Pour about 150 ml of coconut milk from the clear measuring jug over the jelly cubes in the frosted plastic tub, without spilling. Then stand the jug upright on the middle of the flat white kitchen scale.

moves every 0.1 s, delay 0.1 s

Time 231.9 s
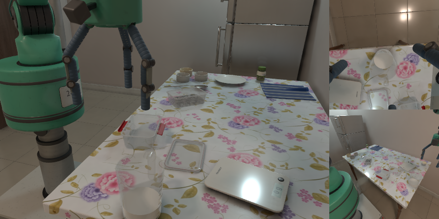C524 R479546363499600498406499465128e416414459

hold
R501501502499500499500
R502502506497501498500
R504505512493502495500
R506507517489503491500
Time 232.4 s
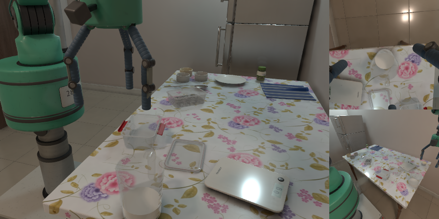C524 R479547365501600495406499466128e415413460

R507510521485504487500
R508512524482505483500
R509513527480505480500
R509514528479504478500
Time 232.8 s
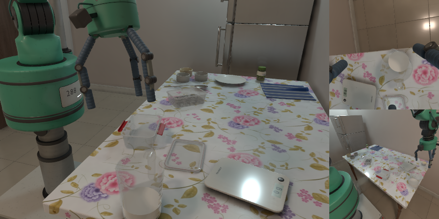C524 R483551373519595473405510470128e409406473

R509515528481504478500
R509517529484504479500
R510518530486504480500
R513522536489506479500
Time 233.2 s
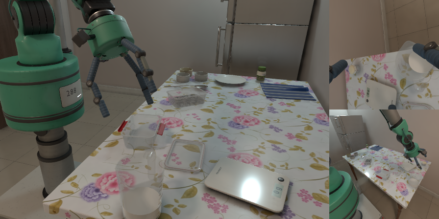C524 R486558384541576449409530471128e403404485

R513526540491510479500
R510526537496516483500
R507524532500521488500
R506523527502524492500
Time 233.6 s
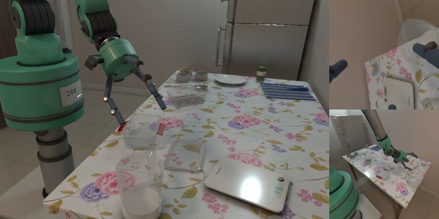C524 R491567399548558434415550483128e410411488

R505523525503526494500
R504522523503527494500
R504521522503528493500
R503522523502529493500
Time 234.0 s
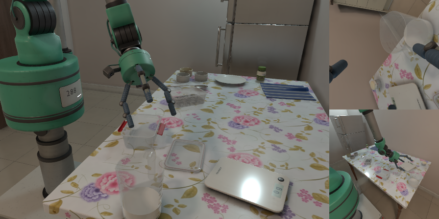C524 R493576409527557422420558516128e426416492

R503522523501529494500
R503524523501529494500
R504525523501529493500
R504525524500526492500
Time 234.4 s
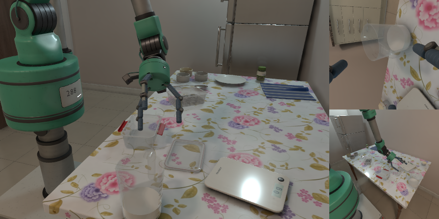C524 R495586418499557418439565546128e445425496

R504524523499522493500
R503521519499516494500
R502515513500509496500
R501508507500504498500
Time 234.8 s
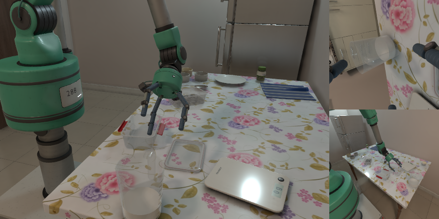C524 R496595427481557420461571559128e459435500

Re506499499
R500501500
hold
hold
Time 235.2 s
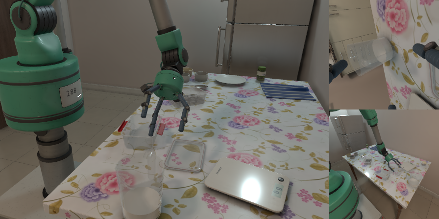C524 R496596428480557420463571560128e462437500

R499502496
R498505491500500499480
R496512482
R495517475500500500460
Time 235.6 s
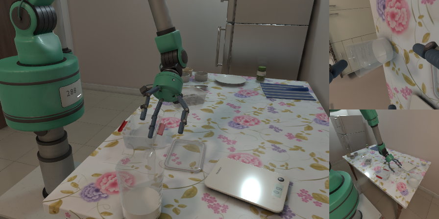C524 R496598426481557420464571560128e462438499

R493523468500500500460
R492525464500500500460
R492524465500500500469
R493521470500500500468
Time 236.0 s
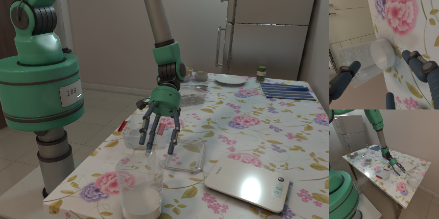C524 R493607412480557421464571561088e464444490

R495517476
R495514481500499500467
R496510486
R497506490
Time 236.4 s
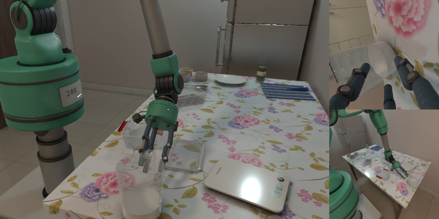C524 R490614403480557421463571561054e466451481

R499503495
hold
hold
R500499500500500499460
R500499500500500500460
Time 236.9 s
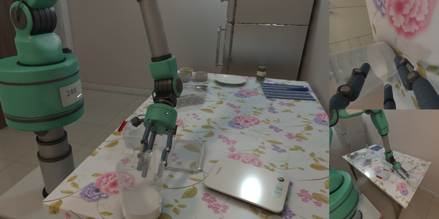C524 R490616401480557421463571560054e466453479

R500499500500500500460
R500500500500500500460
R499500500500500500467
hold
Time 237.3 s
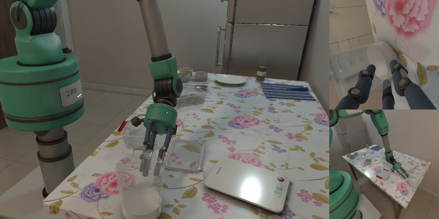C524 R490615401480558421463571560033e466453479

hold
hold
hold
hold
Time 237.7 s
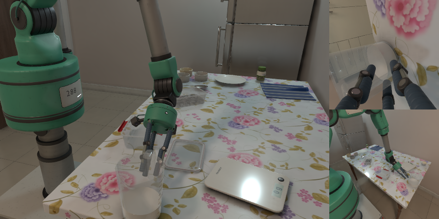C524 R490615401480558421463571560033e465453479

R500499500
R500495500
R500490500
R501479500
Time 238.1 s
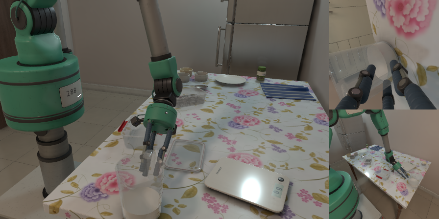C524 R490615401480558421463570561033e465452479

R501471501
R501465503
R501467505
R502474504
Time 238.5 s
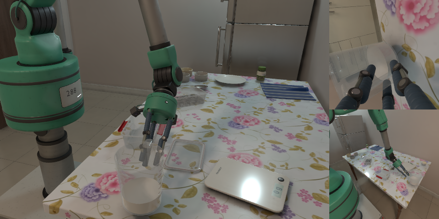C524 R490605402481559421463570561033e461444481

R501484503
R500492501
hold
hold
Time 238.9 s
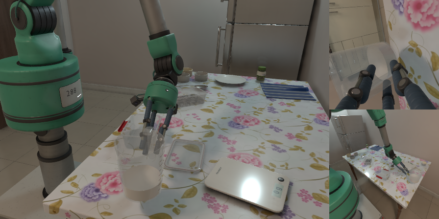C524 R490598403480559421464570561033e458438484

R500499501498500500500
hold
hold
R500496502
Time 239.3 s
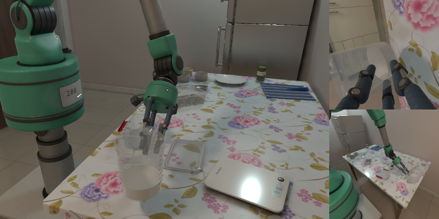C524 R490598403481558421464571561033e458438484

R500492506498499500500
R501487513498496500500
R501484519498492501500
R502483523499489501500
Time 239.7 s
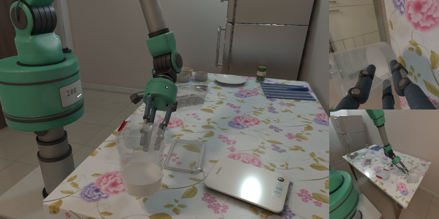C524 R491596406483558420462571559033e457436486

R502485526499486501500
R504488526499483500500
R505489525499482500500
R505492524499482500500
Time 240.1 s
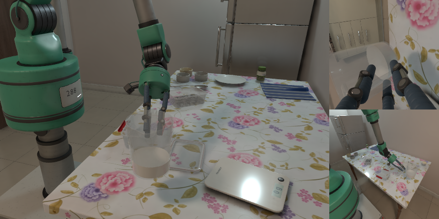C524 R492590416499557418451571550033e450428494

R506492524499481500500
R505494522499481500500
R505495521499481500500
R505495521499482501500
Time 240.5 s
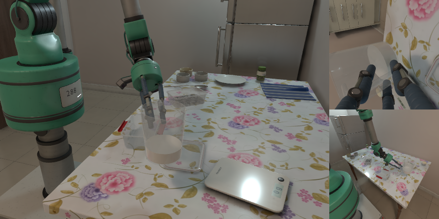C524 R495587425521557421439571535033e442423498

R505495521499482500500
R506494521499481500500
R504495522500481500500
R505494523500481500500
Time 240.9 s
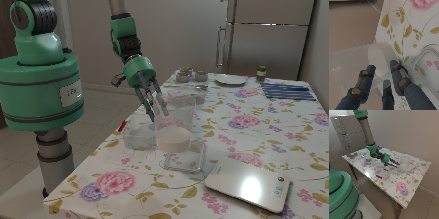C524 R497586434541557429431571517033e434420500

R505494523499481499500
R505494524499481499500
R504494526499481500500
R503494529500481500500
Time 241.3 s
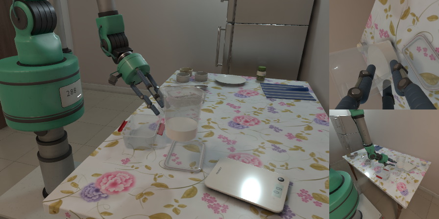C524 R499584444559557443429570498033e426418500

R502493535500481499500
R500492543500483500500e479492511
R499492551501485502500e480489519
R497492556502487504500e479488523
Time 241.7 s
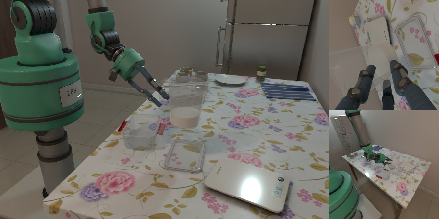C524 R500582459571559461431570480033e419415502

R496492557503488506500
R494493558503489508500
R492493559503489510500
R491494558504488511500
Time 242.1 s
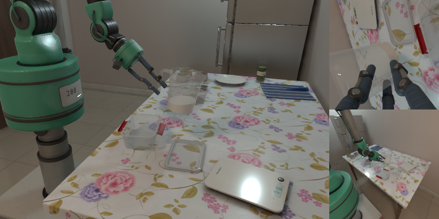C524 R498579482570567475428564471033e410408513

R490494558504487512500
R490495556503487513500
R490494555503488513500
R489495554502488514500
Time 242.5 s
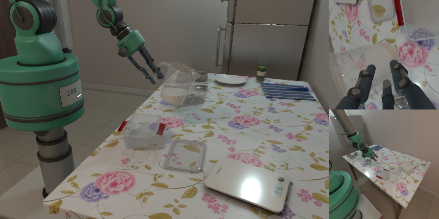C524 R494578505559580489423551461033e401401521

R488495552502488514500
R488495554501487514500
R487495555501487513500
R488496555499487512500
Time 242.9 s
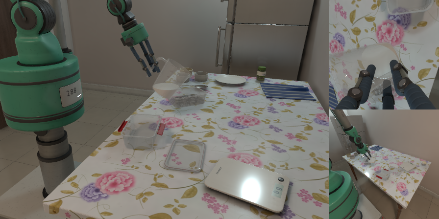C524 R489576526542591499422535449033e401395526

R489495552498489511500
R490494544498491508500
R492496536500492505500
R494498524501494503500
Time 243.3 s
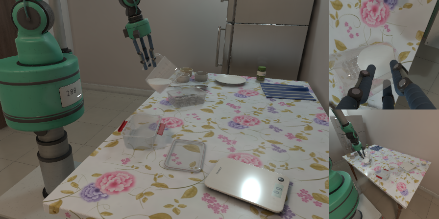C524 R484575546525597502426521436033e405391532

R497498515501496502500
R499498508
hold
hold
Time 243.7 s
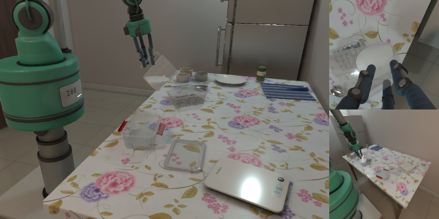C524 R482575553521598504430518431033e406391534

hold
R501498500501500499500
hold
hold
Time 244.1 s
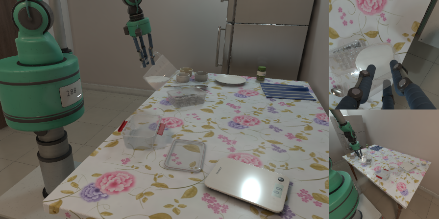C524 R482575553521598505430519431033e406391534

R500499500
hold
hold
R502499500500500500500
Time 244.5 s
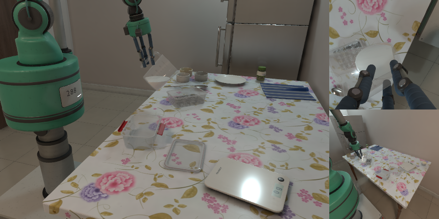C524 R482575553521598505430519431033e406391534

R505501500500500502500
R507506501499500505500
R506512501498501507500
R507515502498501508500
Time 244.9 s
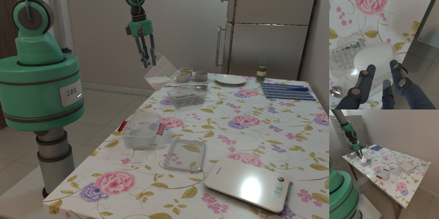C524 R484576553517598504429515431033e410392535

R507516502498500509500
R508514502498500509500
R508512502498500508500
R507507502498500507500
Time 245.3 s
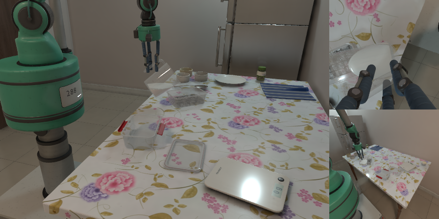C524 R487583554503600501428503431033e424398538

R507502502499500506500
R506498502499500505500
R503497501499500503500
R503497501500500502500
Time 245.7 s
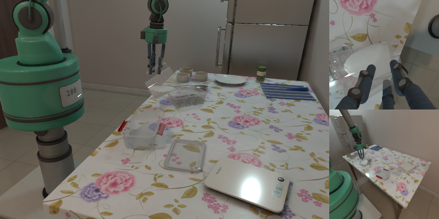C524 R489585554492600498428493431033e432401540

R502497501500500502500
R504497500500500503500
R504497501499500503500
R504497501499500502500
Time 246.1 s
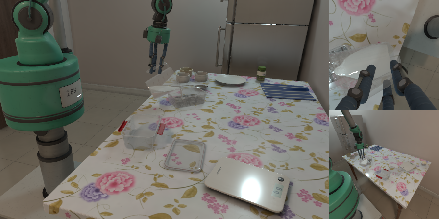C524 R491585555488599497428490431033e434402541

R502497501499500502500
R502497501500500502500
R503497500500500502500
R503497500500500502500
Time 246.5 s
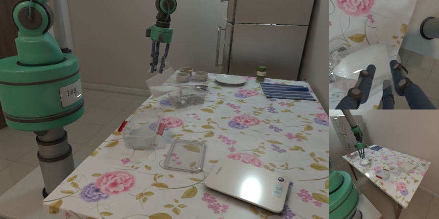C524 R492584555484599496429486431033e436403542

R502497500499500502500
R502498501499500502500
R502498501500500502500
R503498501500500502500
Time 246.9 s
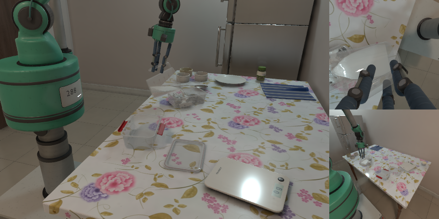C524 R493583555481598495429483432033e438405542

R503497500500500502500
R502496501499500502500
R503496501
R503496501500500502500
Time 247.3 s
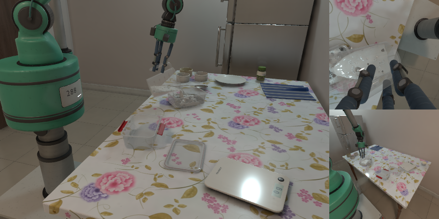C524 R494583555477597494430480432033e440406542

R502497500500500502500
R502497500
R501497500500500501500
R502497501500500501500
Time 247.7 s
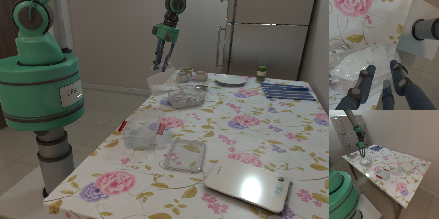C524 R495582556475597494430478432033e441406543

R503498501499500502500
R502497501
R502497500500500501500
R501497500500500501500
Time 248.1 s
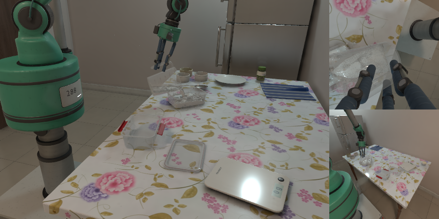C524 R496581556473596493431475432033e443407543

R501498500500500502500
hold
hold
hold
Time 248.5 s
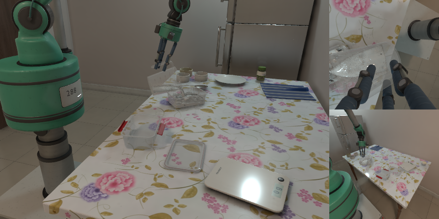C524 R496581556470595493432474432033e444408543

hold
hold
hold
hold
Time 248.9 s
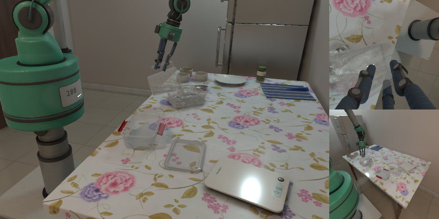C524 R496581556471595493432474432033e444408543

hold
R500499500500500499500
R496502499501500496500
R492506498502500493500
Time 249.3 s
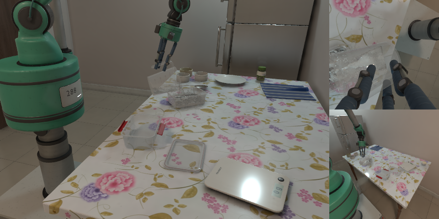C524 R496581556471595493431474432033e443408543

R487507497503500489500
R486507496503500487500
R485503496503500486500
R485499496504500486500
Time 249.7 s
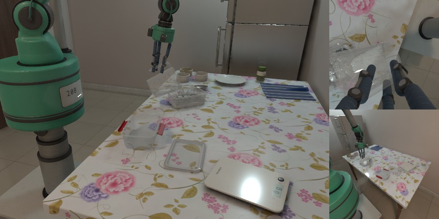C524 R492584555485599496429487431033e436403541

R487491497504500486500
R487485497504500487500
R489480497503500487500
R490480497503500487500
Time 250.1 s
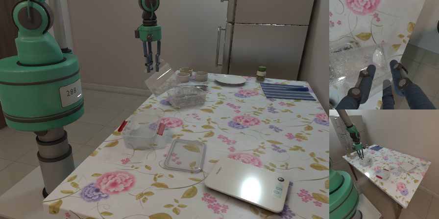C524 R487581554506600502428506431033e421396538

R491484498503500487500
R492490498503500488500e468494492
R495495499502500492500e480498494
hold
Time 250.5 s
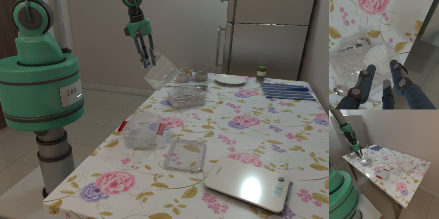C524 R483575553525597506430522432033e405392534

hold
hold
hold
hold
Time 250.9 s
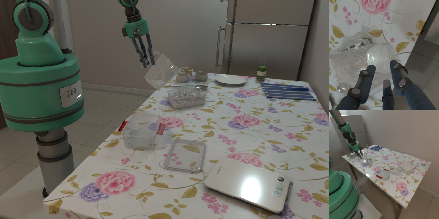C524 R482575553527596506431524432033e403392533

hold
hold
hold
R502499496501501498500
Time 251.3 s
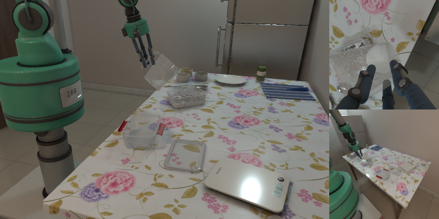C524 R483575553527596506431524432033e403392533

R504500490501502497500
R508501481501505496500
R512503473501507495500
R517504462501510492500
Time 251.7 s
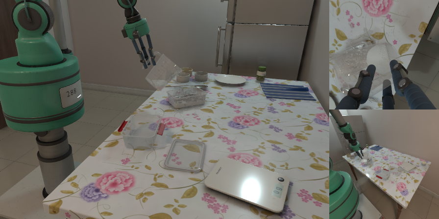C524 R484575549530595507430527434033e404392532

R521504454501511490500
R523504449501512488500
R524506445500512487500
R524505444500513485500
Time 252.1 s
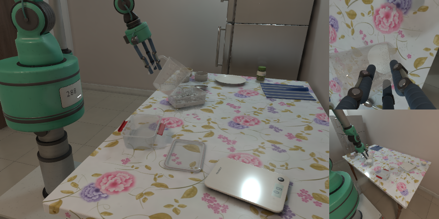C524 R492577533543590503425537446033e408394528

R523505445499513484500
R523505446498512484500
R524505446497511485500
R525504446497511485500
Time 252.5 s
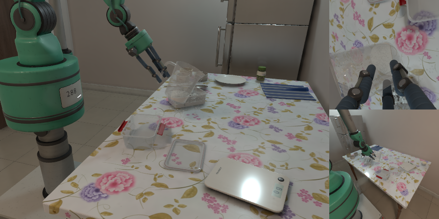C524 R501580511560580494426553458033e418399520

R524504447497511486500
R523505447496510486500
R523505447496509487500
R523505447496509488500
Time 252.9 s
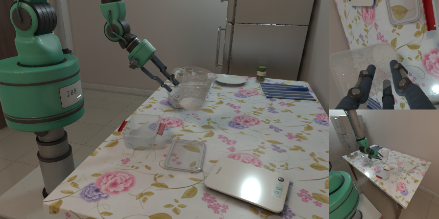C524 R511582489573566482432565466033e430408510

R523504448497509490500
R522505449497508492500
R523505448497508494500
R523505448498507496500
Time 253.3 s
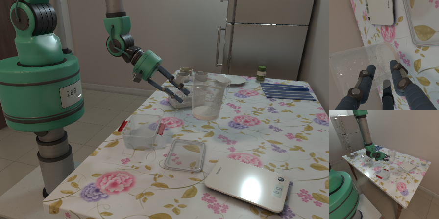C524 R520584468578555471438573470033e440418498

R523505448499507497500
R523506448499507498500
R523506449499507499500
R522507449500506499500
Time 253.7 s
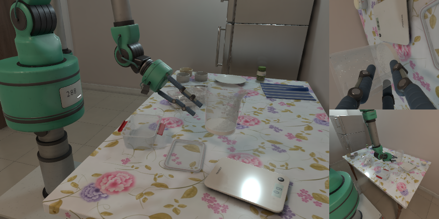C524 R529587446577552462438574475033e445425488

R521511449500505499500
R520520455499505499500
R517528463499504499500
R512532475
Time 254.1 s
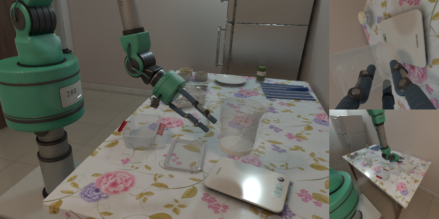C524 R537592426574552456436574480033e450432478

R507531483500502499500
R503525492
R503519497
R501514499
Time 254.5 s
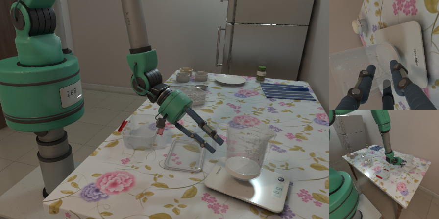C524 R541605418572552454436574482033e457444471

R501511499
R500509500
R500506500
hold
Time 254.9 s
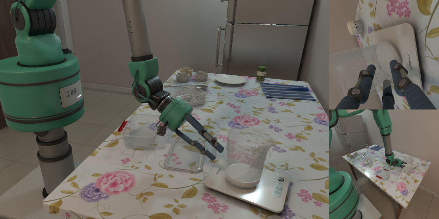C524 R541610417572552454436574482033e459449469

R500500500499500500526
R499500500
hold
hold
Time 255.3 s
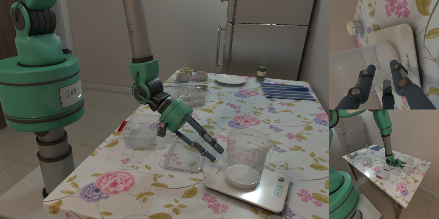C524 R541611417572551454435574481033e460449469

hold
hold
R500500500
hold
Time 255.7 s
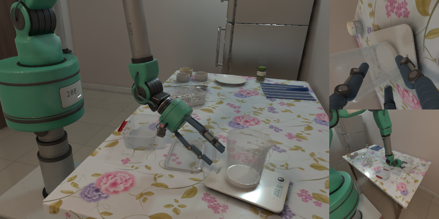C524 R541611417572551454436574481059e460449469

hold
hold
R496499502
R491499505
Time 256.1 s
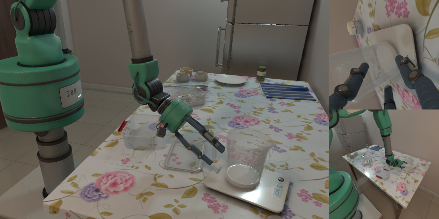C524 R541611417572551454436574481059e460450469

R483498511
R476496516500500500515
R467492521
R461488523500500500540
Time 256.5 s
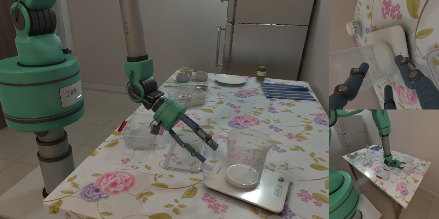C524 R535610421572551454436574481059e458447470

R461480523500500500540
R465473521500500499540
R472472518500500500539
R478475514
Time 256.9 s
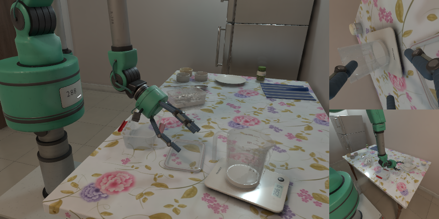C524 R520603431573551454436574481099e450439475

R486482509500500500500
R491489505
R497495502
hold
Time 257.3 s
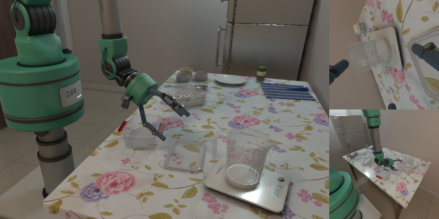C524 R513595435573551454436574481128e444431479

R500500500
hold
hold
hold
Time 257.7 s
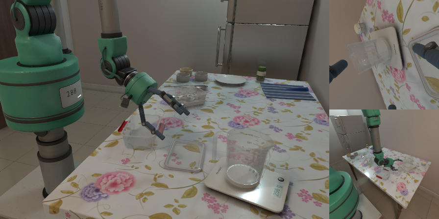C524 R512595435573551454436574481128e443430479

hold
hold
hold
hold
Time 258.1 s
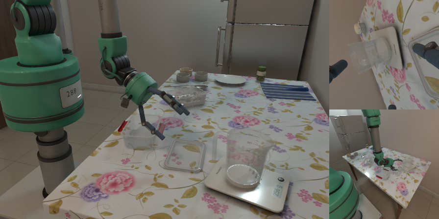C524 R513595435573551454436574481128e443430479

hold
hold
hold
hold
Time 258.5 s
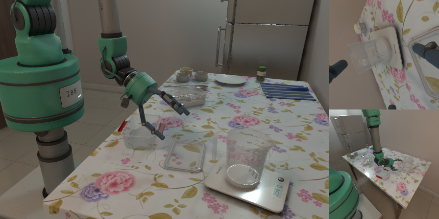C524 R513595435573551454436574481128e443430479

hold
hold
hold
hold
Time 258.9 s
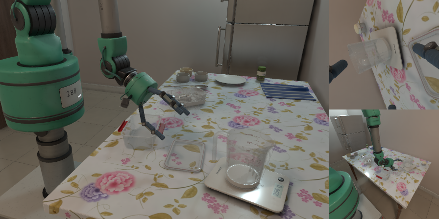C524 R513595435573551454436574481128e443430479

hold
hold
hold
hold
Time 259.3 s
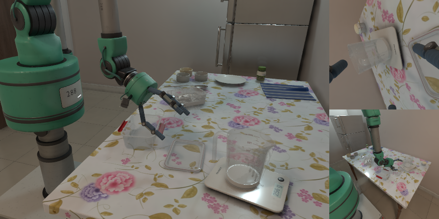C524 R513595435573551454436574481128e443430479

hold
hold
hold
hold
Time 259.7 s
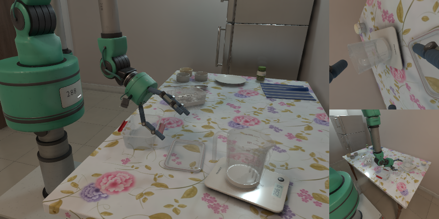C524 R513595435573551454436574481128e443430479

hold
hold
hold
hold
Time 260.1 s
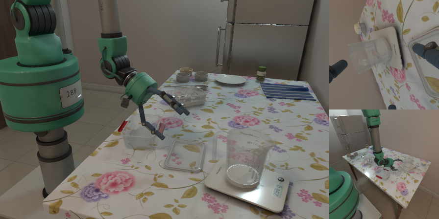C524 R513595435573551454436574481128e443430479

hold
hold
hold
hold
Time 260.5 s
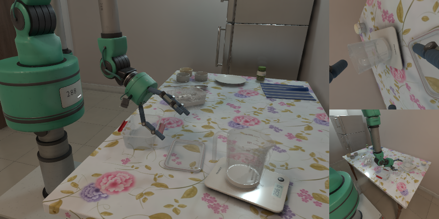C524 R513595435573551454436574481128e443430479

hold
hold
hold
hold
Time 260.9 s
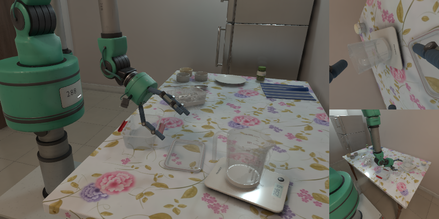C524 R513595435573551454436574481128e443430479

hold
hold
hold
hold
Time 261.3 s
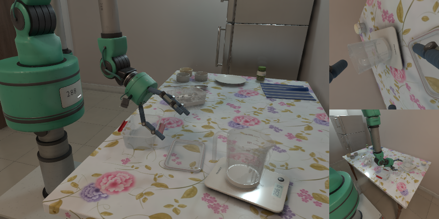C524 R513595435573551454436574481128e443430479

hold
hold
hold
hold
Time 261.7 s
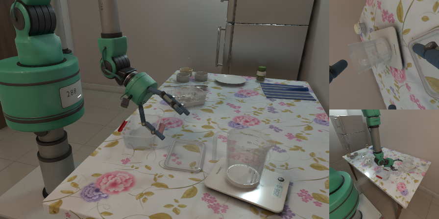C524 R513595435573551454436574481128e443430479

hold
hold
hold
hold
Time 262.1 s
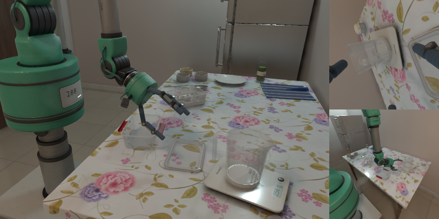C524 R513595435573551454436574481128e443430479

hold
hold
hold
hold
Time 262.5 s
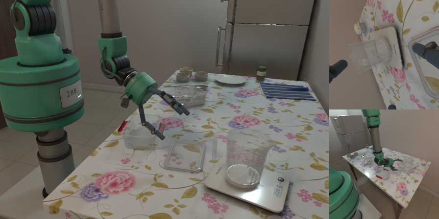C524 R513595435573551454436574481128e443430479

hold
hold
hold
hold
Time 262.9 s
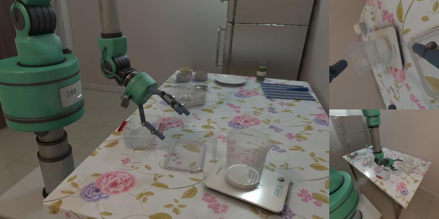C524 R513595435573551454436574481128e443430479

hold
hold
hold
hold
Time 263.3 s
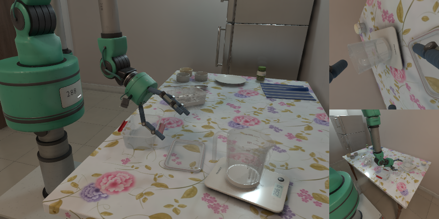C524 R513595435573551454436574481128e443430479

hold
hold
hold
hold
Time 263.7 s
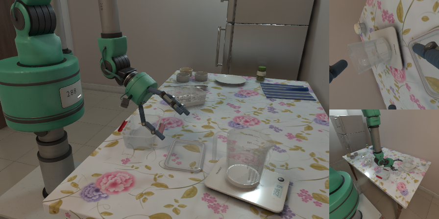C524 R513595435573551454436574481128e443430479

hold
hold
hold
hold
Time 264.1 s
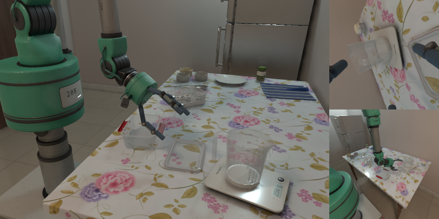C524 R513595435573551454436574481128e443430479

hold
hold
hold
hold
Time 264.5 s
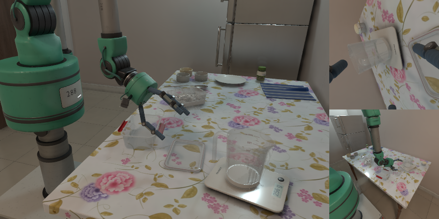C524 R513595435573551454436574481128e443430479

hold
hold
hold
hold
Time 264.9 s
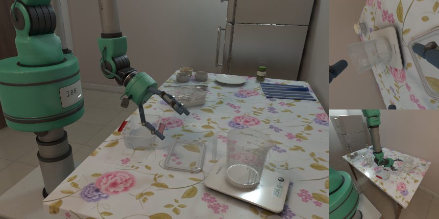C524 R513595435573551454436574481128e443430479

hold
hold
hold
hold
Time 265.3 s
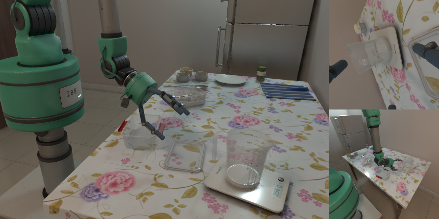C524 R513595435573551454436574481128e443430479

hold
hold
hold
hold
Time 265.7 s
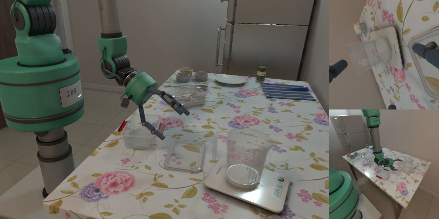C524 R513595435573551454436574481128e443430479

hold
hold
hold
hold
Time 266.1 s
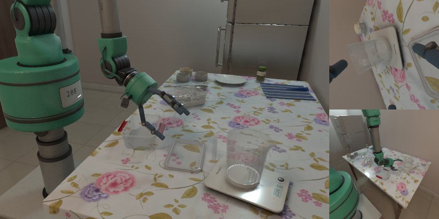C524 R513595435573551454436574481128e443430479

hold
hold
hold
hold
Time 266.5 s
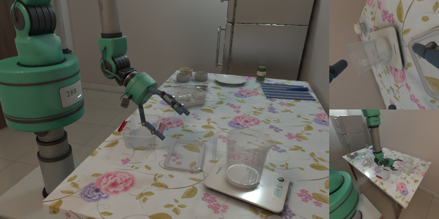C524 R513595435573551454436574481128e443430479

hold
hold
hold
hold
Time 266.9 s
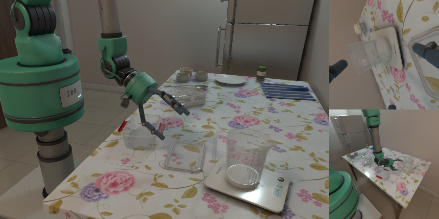C524 R513595435573551454436574481128e443430479

hold
hold
hold
hold
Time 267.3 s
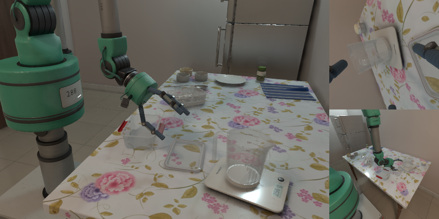C524 R513595435573551454436574481128e443430479

hold
hold
hold
hold
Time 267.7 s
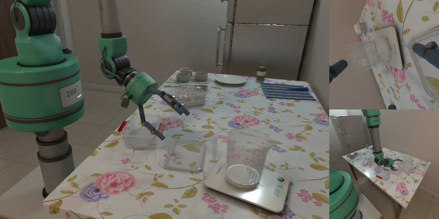C524 R513595435573551454436574481128e443430479

hold
hold
hold
hold
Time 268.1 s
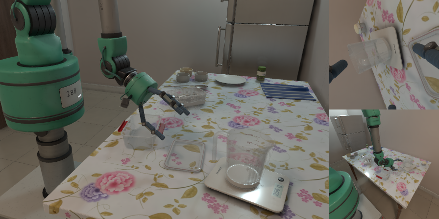C524 R513595435573551454436574481128e443430479

hold
hold
hold
hold
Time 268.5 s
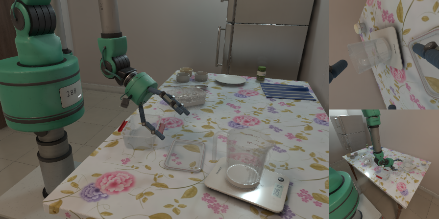C524 R513595435573551454436574481128e443430479

done
